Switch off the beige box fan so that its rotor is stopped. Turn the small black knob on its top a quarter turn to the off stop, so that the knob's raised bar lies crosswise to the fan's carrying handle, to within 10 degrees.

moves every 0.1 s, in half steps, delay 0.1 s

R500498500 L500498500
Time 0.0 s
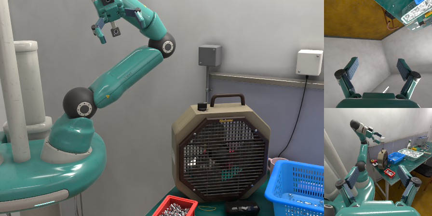C517 R379513422588507546546504411096e311495464 L474515464539552424591467524096e499531536

hold
hold
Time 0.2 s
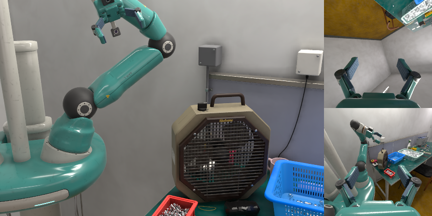C517 R379513422588507546546504411096e311495464 L475515464539553424591467524096e499531536

hold
hold
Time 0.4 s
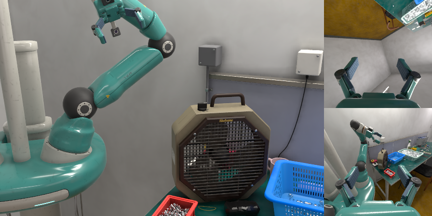C517 R379513422588507546546504411096e311495464 L475515464539553424591467524096e499531536

hold
hold
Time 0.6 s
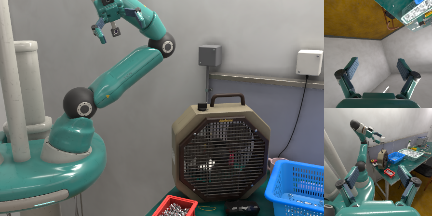C517 R379513422588507546546504411096e311495464 L474515464539552424591467524096e499531536

hold
hold
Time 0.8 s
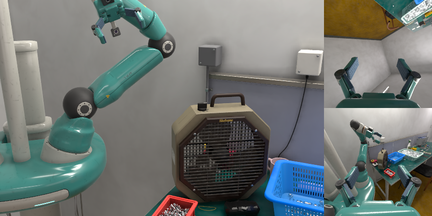C517 R379513422588507546546504411096e311495464 L474515464539552424591467524096e499531536

hold
hold
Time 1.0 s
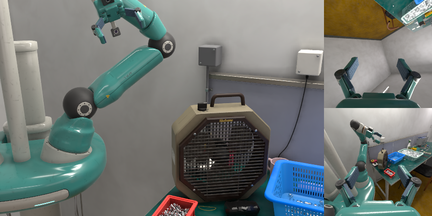C517 R379513422588507546546504411096e311495464 L474515464539552424591467524096e499531536

hold
hold
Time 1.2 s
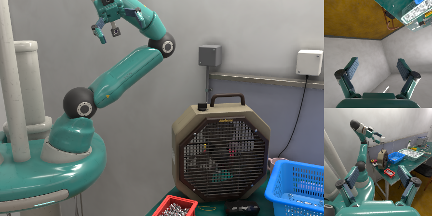C517 R379513422588507546546504411096e311495464 L474515464539552424591467524096e499531536

hold
hold
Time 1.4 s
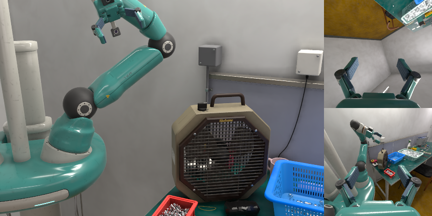C517 R379513422588507546546504411096e311495464 L474515464539552424591467524096e499531536

hold
hold
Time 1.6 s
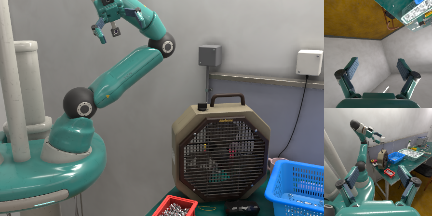C517 R379513422588507546546504411096e311495464 L474515464539552424591467524096e499531536

hold
hold
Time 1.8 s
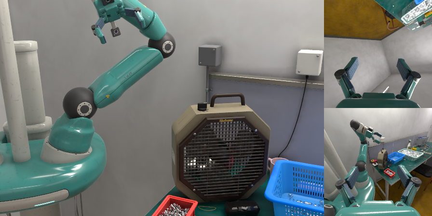C517 R379513422588507546546504411096e311495464 L475515464539552424591467524096e499531536

hold
hold
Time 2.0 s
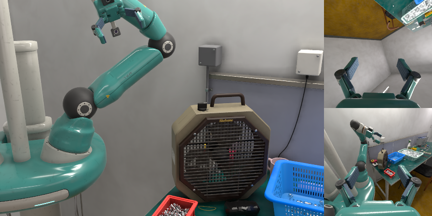C517 R379513422588507546546504411096e311495464 L474515464539552424591467524096e499531536

hold
hold
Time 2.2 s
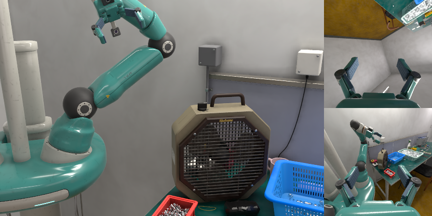C517 R379513422588507546546504411096e311495464 L474515464539552424591467524096e499531536

hold
hold
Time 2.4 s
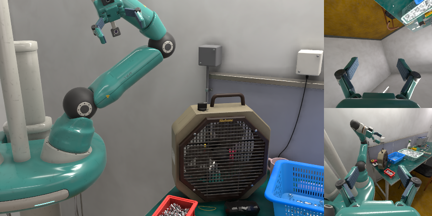C517 R379513422588507546546504411096e311495464 L475515464539552424591467524096e499531536

hold
hold
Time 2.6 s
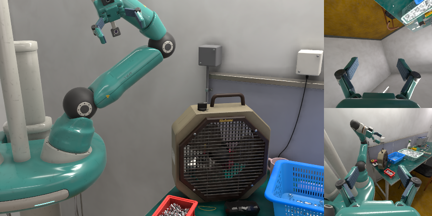C517 R379513422588507546546504411096e311495464 L474515464539552424591467524096e499531536

hold
hold
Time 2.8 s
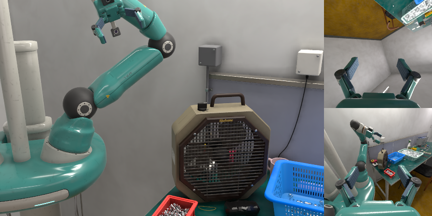C517 R379513422588507546546504411096e311495464 L474515464539552424591467524096e499531536

hold
hold
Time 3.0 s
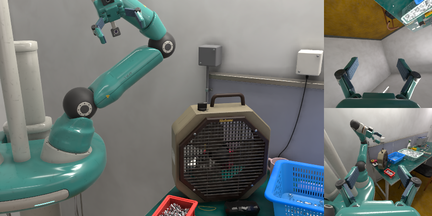C517 R379513422588507546546504411096e311495464 L474515464539552424591467524096e499531536

hold
hold
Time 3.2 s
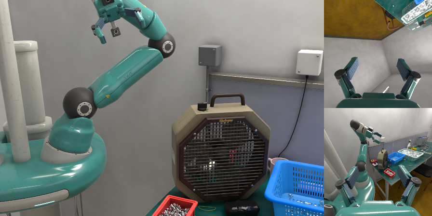C517 R379513422588507546546504411096e311495464 L474515464539552424591467524096e499531536

hold
hold
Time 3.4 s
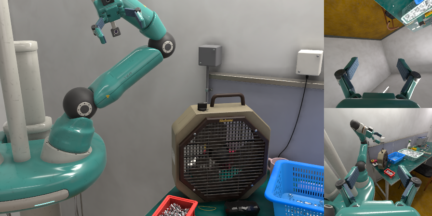C517 R379513422588507546546504411096e311495464 L474515464539552424591467524096e499531536

hold
hold
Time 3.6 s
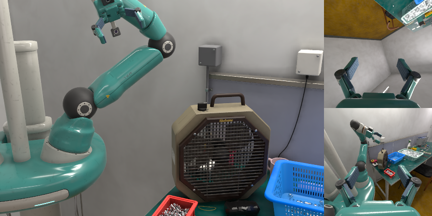C517 R379513422588507546546504411096e311495464 L474515464539552424591467524096e499531536

hold
hold
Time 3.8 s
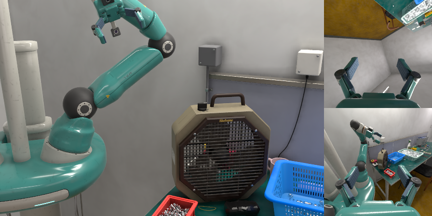C517 R379513422588507546546504411096e311495464 L474515464539552424591467524096e499531536

hold
hold
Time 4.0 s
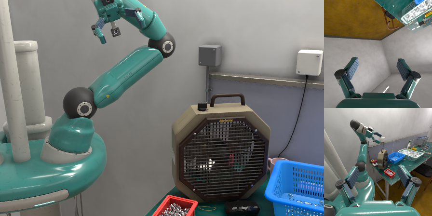C517 R379513422588507546546504411096e311495464 L475515464539552424591467524096e499531536

hold
hold
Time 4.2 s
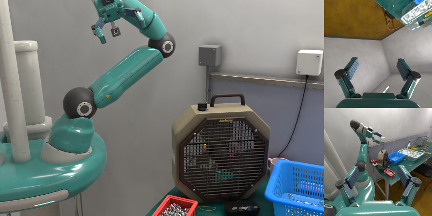C517 R379513422588507546546504411096e311495464 L474515464539552424591467524096e499531536

L507502505497490508500
L516510510493478519491
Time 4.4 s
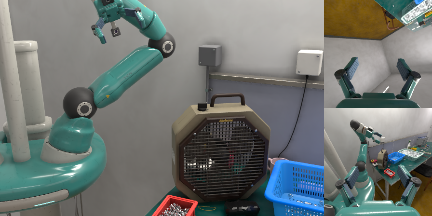C517 R379513422588507546546504411096e311495464 L475515465540553425591470527096e499531536

L529520516485462536500
L539526521477448550484
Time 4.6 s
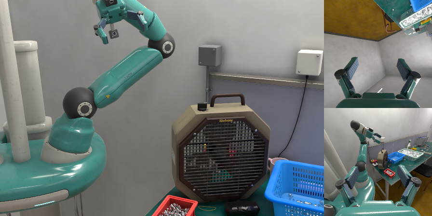C517 R379513422588507546546504411096e311495464 L478517466543554428590484541094e498532540

L542528522473440552500
L540528523473440552488
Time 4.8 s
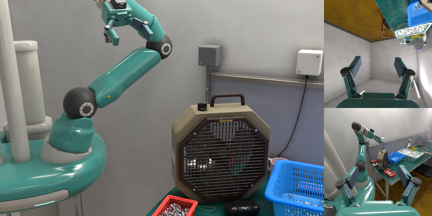C517 R379513422588507546546504411096e311495464 L483521469548556432579506561080e494533548

L535526521475442548500
L533524520474446542500
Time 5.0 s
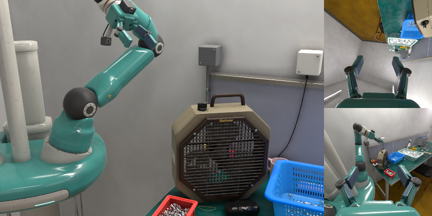C517 R379513422588507546546504411096e311495464 L487524471551559438561526575072e484531559

L531524516473448538493
L533524518471442540500
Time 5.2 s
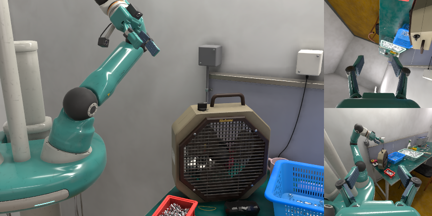C517 R379513422588507546546504411096e311495464 L490527473554561442539542582067e470528567

L535526517468436543491
L535526517463432542500
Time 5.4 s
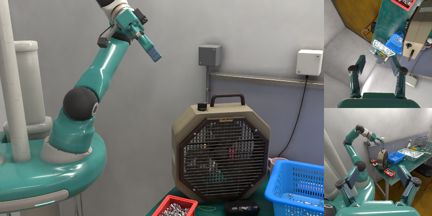C517 R379513422588507546546504411096e311495464 L494530474557564449511556582060e453521570

L535526517461430542491
L535528517461426540500
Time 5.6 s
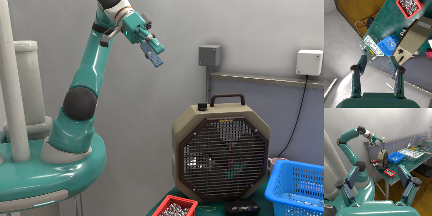C517 R379513422588507546546504411096e311495464 L498533476560566455480567571053e439515567

L533528518461424538491
L533526518458424534500
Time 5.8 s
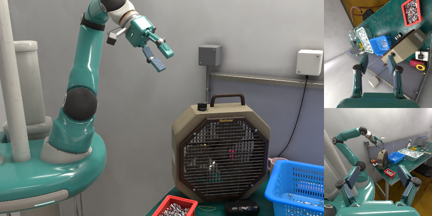C517 R379513422588507546546504411096e311495464 L502536478562569463452571551046e434511563

L531526516456424532491
L528526514456422531500
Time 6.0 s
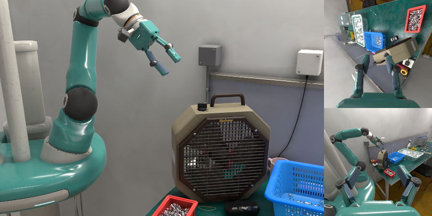C517 R379513422588507546546504411096e311495464 L505540480563571469432570521039e430507558

L526524512457420526491
L526522510457420522500
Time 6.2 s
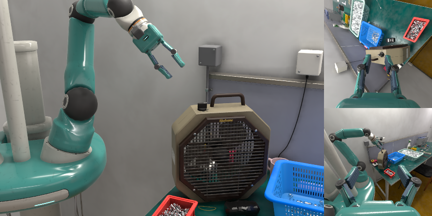C517 R379513422588507546546504411096e311495464 L508543481564573477423563488031e430504553

L524522511456420520495
L521522509456418518500
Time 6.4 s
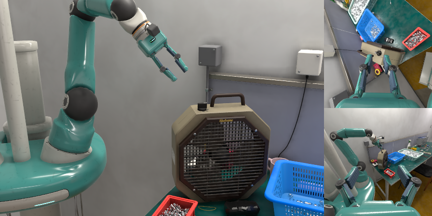C517 R379513422588507546546504411096e311495464 L511545482564575484427552455026e431501550

L521522509456418516500
L521520509455418512500
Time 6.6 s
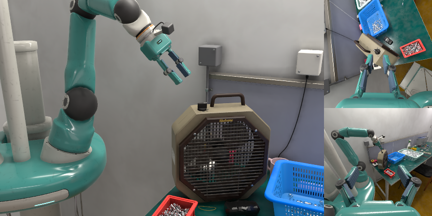C517 R379513422589507546546504411096e311495464 L513548483563577491443538427026e434499546

L519518507455416510500
L515518506459420508500
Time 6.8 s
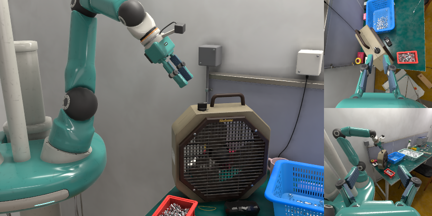C517 R379513422589507546546504411096e311495464 L515550484561579498469522408026e436497542

L513516504464428505500
L508510503474446502500
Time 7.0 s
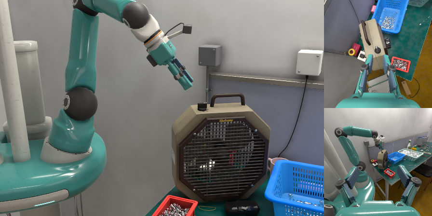C517 R379513422589507546546504411096e311495464 L517552484559581504495508400026e439496538

L504506501484466500500
L502502502492484499500
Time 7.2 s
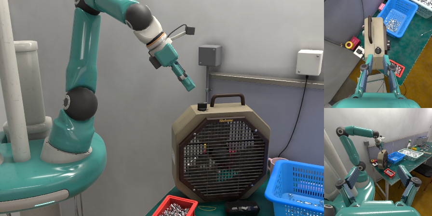C517 R379513422588507546546504411096e311495464 L517553484558581507509502400026e440495537

hold
hold
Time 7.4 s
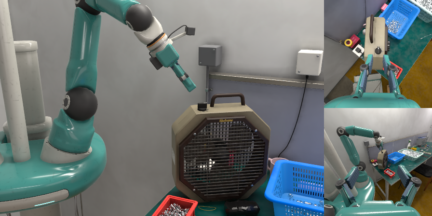C517 R379513422588507546546504411096e311495464 L518554485558581507511500401026e440495537

hold
hold
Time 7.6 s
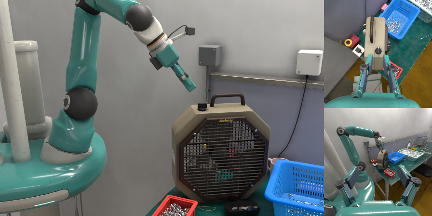C517 R379513422588507546546504411096e311495464 L518554485558581507511500401026e440495537

L500496500
hold
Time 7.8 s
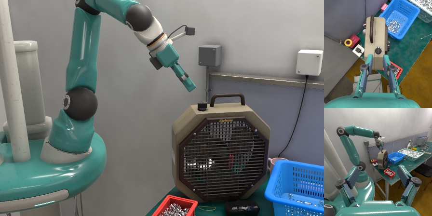C517 R379513422588507546546504411096e311495464 L518553485558581507511500401026e440495537

hold
hold
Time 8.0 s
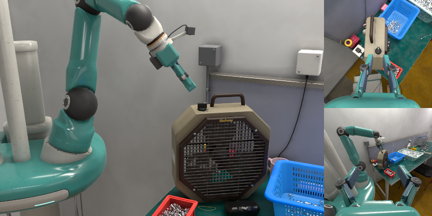C517 R379513422588507546546504411096e311495464 L518553485558581507511500401026e440495537

hold
hold
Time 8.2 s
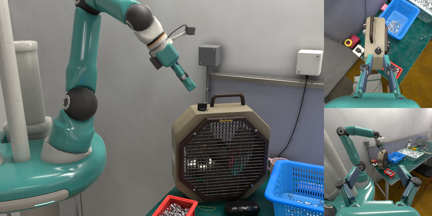C517 R379513422588507546546504411096e311495464 L518553485558581507511500401026e440495537

hold
hold
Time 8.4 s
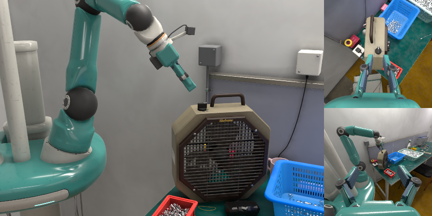C517 R379513422588507546546504411096e311495464 L518553485558581507511500401026e440495537

hold
hold
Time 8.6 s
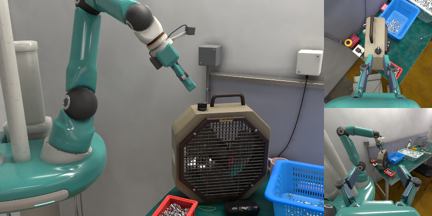C517 R379513422588507546546504411096e311495464 L518553485558581507511501401026e440495537

hold
hold
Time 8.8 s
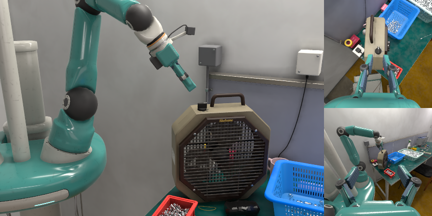C517 R379513422588507546546504411096e311495464 L518553485558581507511501401026e440495537

L500500500
L508510503
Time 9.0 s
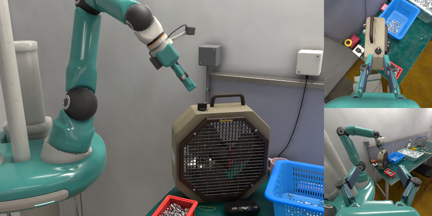C517 R379513422588507546546504411096e311495464 L518554485558581507511500401026e440495537

L519524503
L525534503
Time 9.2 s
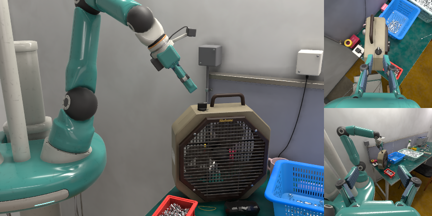C517 R379513422588507546546504411096e311495464 L520556485558581507511500401026e440494534

L527536502
L525534505
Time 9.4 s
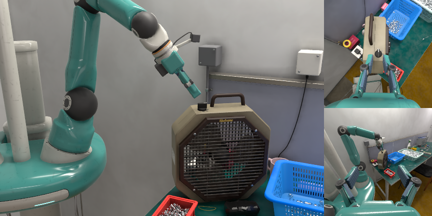C517 R379513422588507546546504411096e311495464 L523561485558581507511501401026e441493531

L521528505
L516520502
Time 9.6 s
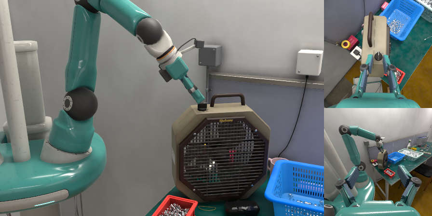C517 R379513422588507546546504411096e311495464 L525564486558581507511501401026e442492528

L510514501
L506506501
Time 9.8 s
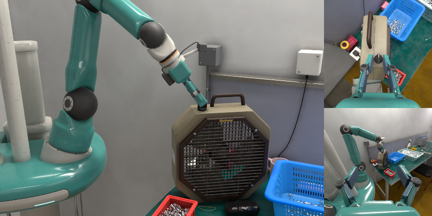C517 R379513422588507546546504411096e311495464 L526566486558581507511500401026e443492527

hold
hold
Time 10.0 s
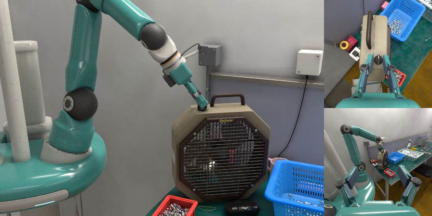C517 R379513422588507546546504411096e311495464 L527566486558581507511500401026e443492526

L498496500500500500474
hold
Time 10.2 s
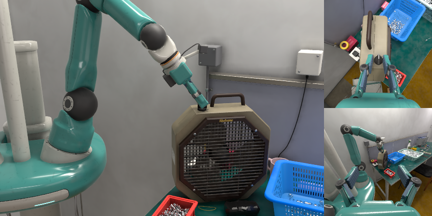C517 R379513422588507546546504411096e311495464 L527566486558581507511500401026e443492527

L500498500
hold
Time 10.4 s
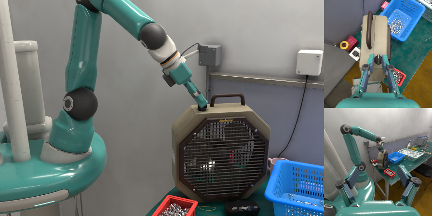C517 R379513422588507546546504411096e311495464 L527566486558581507511500401009e443492527

hold
hold
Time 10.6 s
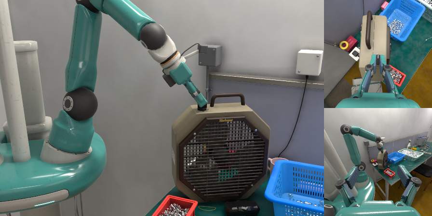C517 R379513422588507546546504411096e311495464 L527566485558581507511500401008e443492527

hold
hold
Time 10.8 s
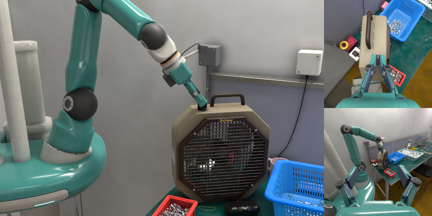C517 R379513422588507546546504411096e311495464 L527566486558581507511500401007e443492527

hold
L500498502500506500500
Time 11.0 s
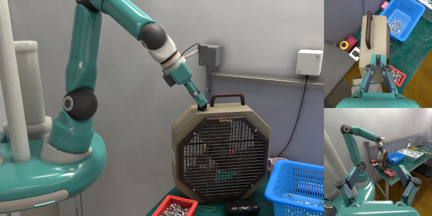C517 R379513422588507546546504411096e311495464 L527566486558581507511500401007e443492527

L500498502500514500500
L500498502498522500500
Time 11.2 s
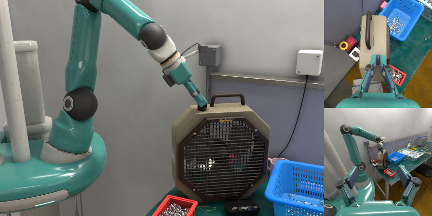C517 R379513422588507546546504411096e311495464 L527566486559581504506501400007e442492527

L500498502498530500500
L500498502500532500500
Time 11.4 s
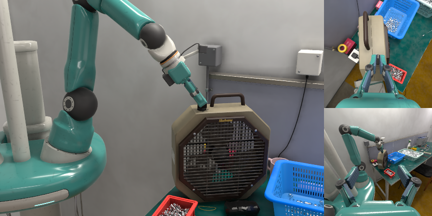C517 R379513422588507546546504411096e311495464 L527566486558581497495500400007e439492527

L500498500500532500500
L500498500500532500500
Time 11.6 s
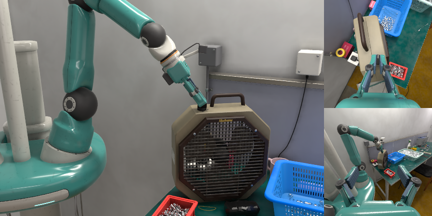C517 R379513422588507546546504411096e311495464 L527566486558581490483500402007e436491526

L500500500502532500500
L500500500502532500500
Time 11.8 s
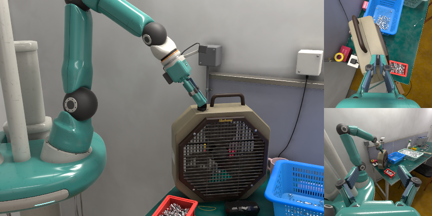C517 R379513422588507546546504411096e311495464 L527566486556581483471500404007e434491524

L500500500502534500500
L500500500500534500500
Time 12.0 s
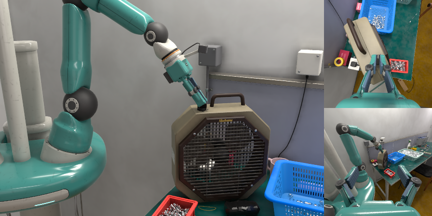C517 R379513422588507546546504411096e311495464 L527566486554581476459500409007e433490521

L500500500500532500500
L500500500502532500500
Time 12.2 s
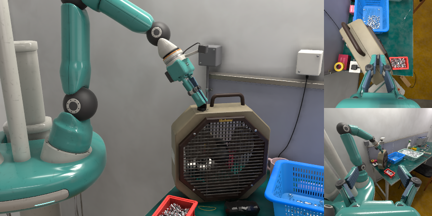C517 R379513422588507546546504411096e311495464 L527566486550581470449500414007e433490519

L500500498502534500500
L500500498500534500500
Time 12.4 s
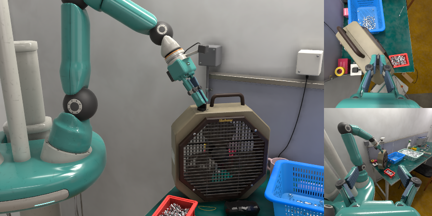C517 R379513422588507546546504411096e311495464 L527566486546581464438500421007e435490516

L500500498500532500500
L498500498500532500500
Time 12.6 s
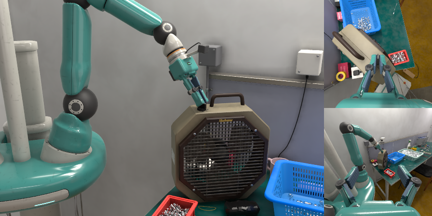C517 R379513422588507546546504411096e311495464 L527566486542581458429500429007e437489514

L498498498500534500500
L498498498500534500500
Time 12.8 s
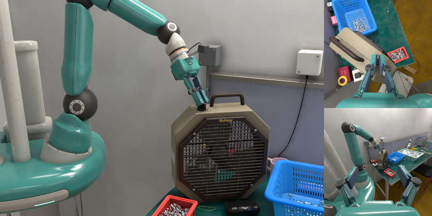C517 R379513422588507546546504411096e311495464 L527566486536581453421500439007e440490513

L498498498500534500500
L498500498500532500500
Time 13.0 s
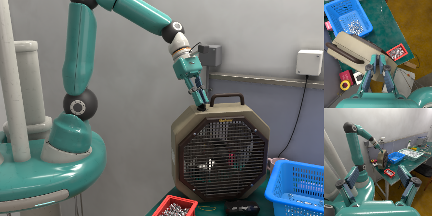C517 R379513422588507546546504411096e311495464 L527566486530581449414500449007e444490513

L498500498500532500500
L498500498500534500500
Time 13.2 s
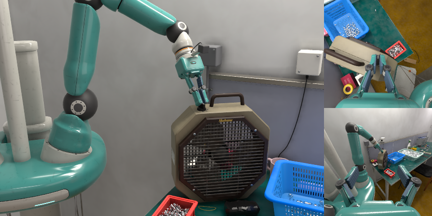C517 R379513422588507546546504411096e311495464 L527566486524581446409500460007e447490512

L498500498500534500500
L498500498500532500500
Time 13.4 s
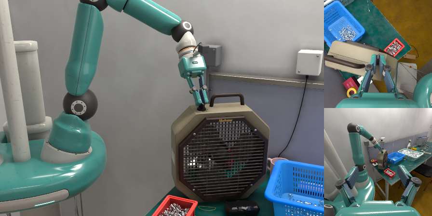C517 R379513422588507546546504411096e311495464 L527566486517581443404500472007e451491513

L498500498500530500500
L498500498500524500500
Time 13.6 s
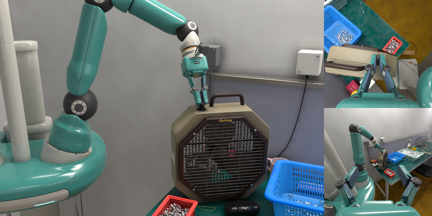C517 R379513422588507546546504411096e311495464 L527566486510581442401500483007e455492513

L498500498500516500500
L496500499500508502500
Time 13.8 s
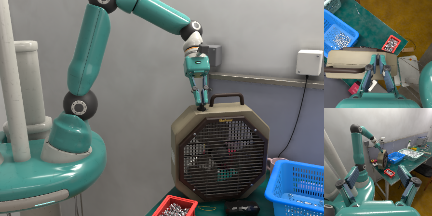C517 R379513422588507546546504411096e311495464 L527566486507581441401500489007e457493513

hold
hold
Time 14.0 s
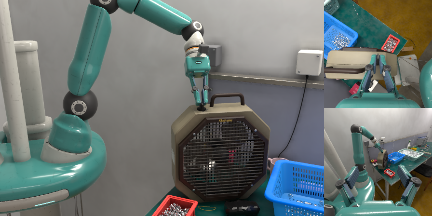C517 R379513422588507546546504411096e311495464 L527566486506581441401500490007e457493513

hold
L500498500500500500500
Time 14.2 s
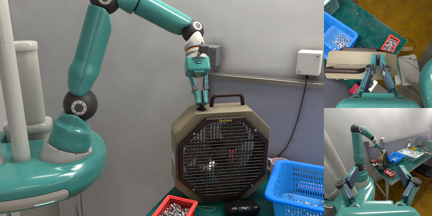C517 R379513422588507546546504411096e311495464 L527566486506581441401500490007e457493513

hold
hold
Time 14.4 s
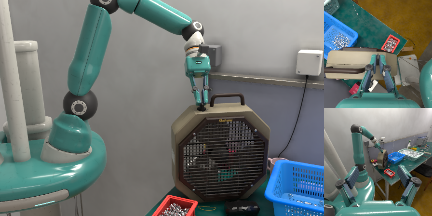C517 R379513422588507546546504411096e311495464 L528566487506581441401500490007e457493513

hold
L500498500
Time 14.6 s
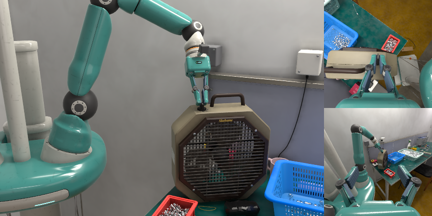C517 R379513422588507546546504411096e311495464 L528566486506581441401500490007e457493513

hold
hold
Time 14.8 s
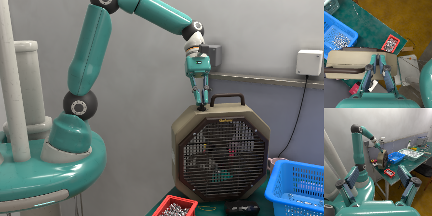C517 R379513422588507546546504411096e311495464 L528566487506581441401500490007e457493513

hold
L500498500500500500516
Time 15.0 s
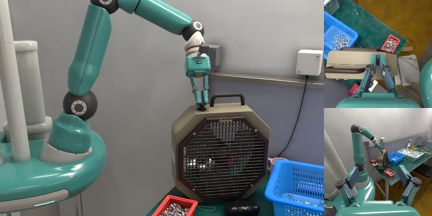C517 R379513422588507546546504411096e311495464 L528566487506581441401500490007e457493513

hold
hold
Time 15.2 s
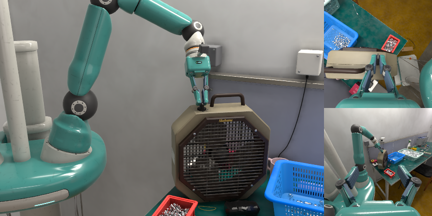C517 R379513422588507546546504411096e311495464 L528566487506581441401500490008e457493513

hold
hold
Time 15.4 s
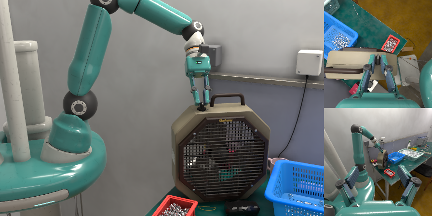C517 R379513422588507546546504411096e311495464 L528566486506581441401500490024e457493513

hold
hold
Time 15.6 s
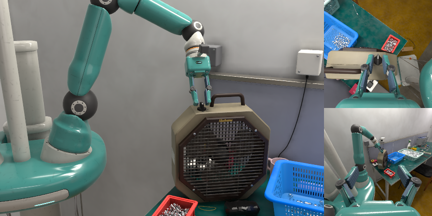C517 R379513422588507546546504411096e311495464 L528566486506581441401500490024e457493513

L496492503
L493482507
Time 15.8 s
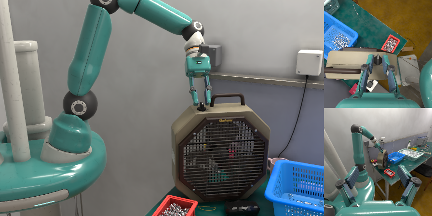C517 R379513422588507546546504411096e311495464 L527566487506581441401500490024e457493513

L486464516502498500500
L480446527502494500516
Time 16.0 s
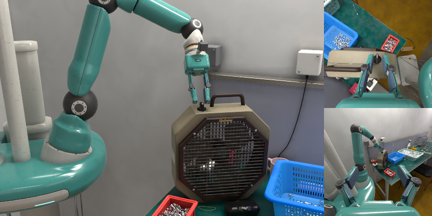C517 R379513422588507546546504411096e311495464 L526562488507581442401500489024e454492513

L470436529500486500500
L459436526500478500531
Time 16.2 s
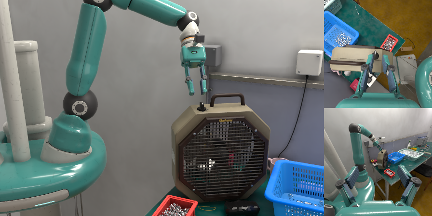C517 R379513422588507546546504411096e311495464 L523555492510581442401501484024e449491511

L450440521500474502500
L446446518500472502529
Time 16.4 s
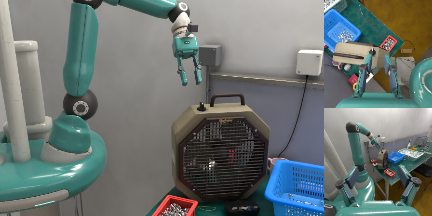C517 R379513422588507546546504411096e311495464 L517549494516581443403500474043e440489508

L454458515500476500500
L467472509500482500500
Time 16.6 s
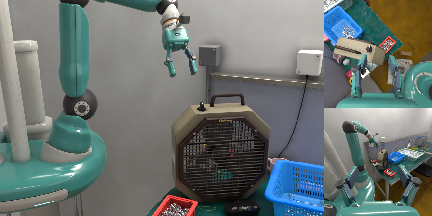C517 R379513422588507546546504411096e311495464 L512544496521581445407501464060e432489503

L482484505500490502500
hold
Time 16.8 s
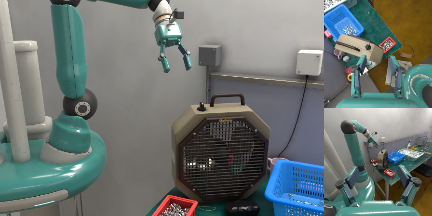C517 R379513422588507546546504411096e311495464 L510542496524581446408500460060e429489501

L500498500500500500500
hold
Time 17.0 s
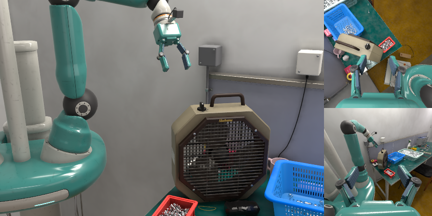C517 R379513422588507546546504411096e311495464 L510542496524581446408500460060e429489501

hold
hold
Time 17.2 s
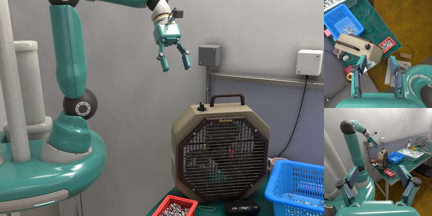C517 R379513422588507546546504411096e311495464 L509542496524581446408500460060e429489501

hold
hold
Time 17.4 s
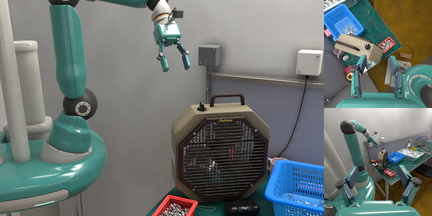C517 R379513422588507546546504411096e311495464 L510542496524581446408500460060e429489501

hold
hold
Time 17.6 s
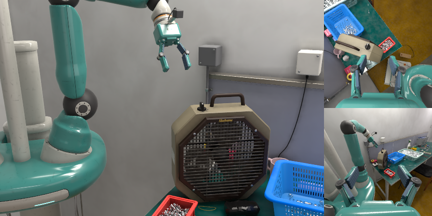C517 R379513422588507546546504411096e311495464 L510542496524581446408500460060e429489501

hold
hold
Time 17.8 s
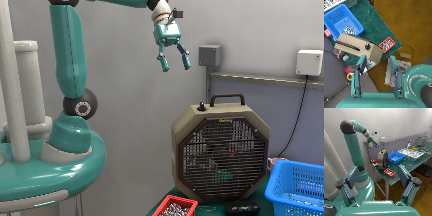C517 R379513422588507546546504411096e311495464 L510542496524581446408500460060e429489501

hold
hold
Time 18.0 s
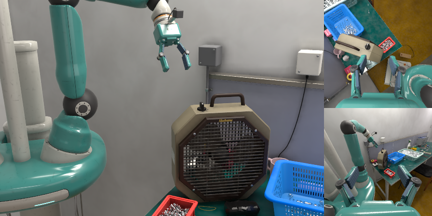C517 R379513422588507546546504411096e311495464 L510542496524581446408500460060e429489501

hold
hold
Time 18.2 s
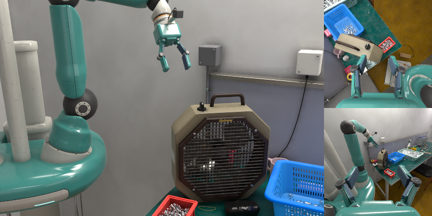C517 R379513422588507546546504411096e311495464 L510542496524581446408500460060e429489501

hold
hold
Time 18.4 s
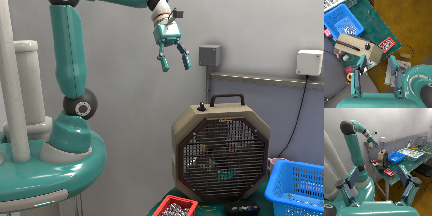C517 R379513422588507546546504411096e311495464 L510542496524581446408500460060e429489501

hold
hold
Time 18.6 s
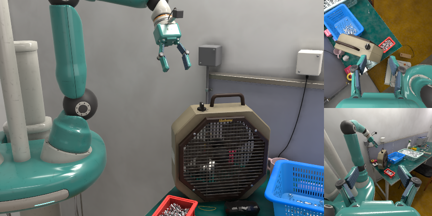C517 R379513422588507546546504411096e311495464 L510542496524581446408500460060e429489501

hold
hold
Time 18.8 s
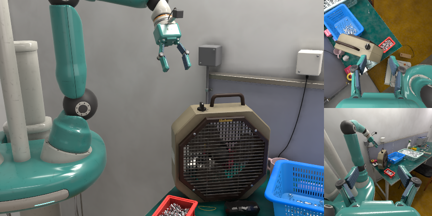C517 R379513422588507546546504411096e311495464 L510542496524581446408500460060e429489501

hold
hold
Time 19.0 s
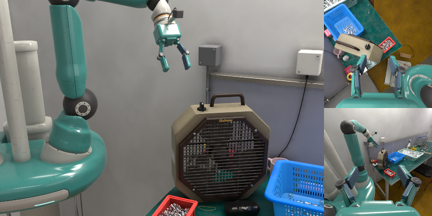C517 R379513422588507546546504411096e311495464 L510542496524581446408500460060e429489501

hold
hold
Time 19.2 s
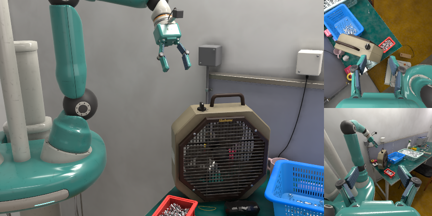C517 R379513422588507546546504411096e311495464 L510542496524581446408500460060e429489501

hold
hold
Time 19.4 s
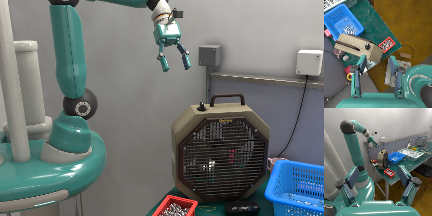C517 R379513422588507546546504411096e311495464 L510542496524581446408500460060e429489501

hold
hold
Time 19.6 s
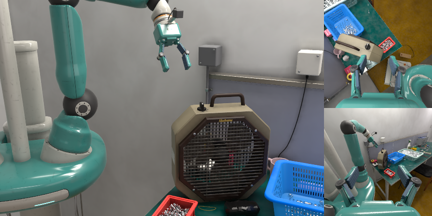C517 R379513422588507546546504411096e311495464 L510542496524581446408500460060e429489501

hold
hold
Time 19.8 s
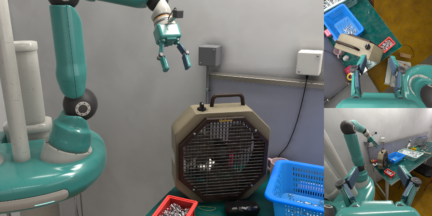C517 R379513422588507546546504411096e311495464 L510542496524581446408500460060e429489501

hold
hold
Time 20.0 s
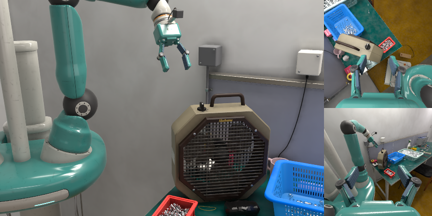C517 R379513422588507546546504411096e311495464 L510542496524581446408500460060e429489501

hold
hold
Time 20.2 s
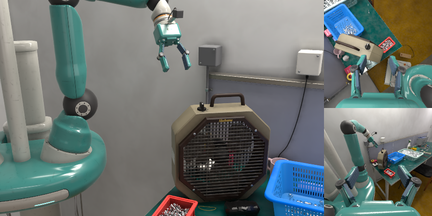C517 R379513422588507546546504411096e311495464 L510542496524581446408500460060e429489501

hold
hold
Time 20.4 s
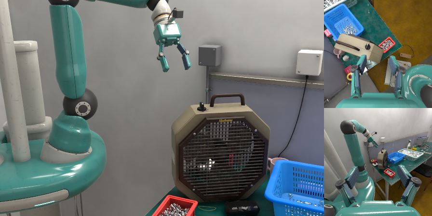C517 R379513422588507546546504411096e311495464 L510542496524581446408500460060e429489501

hold
hold
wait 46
done
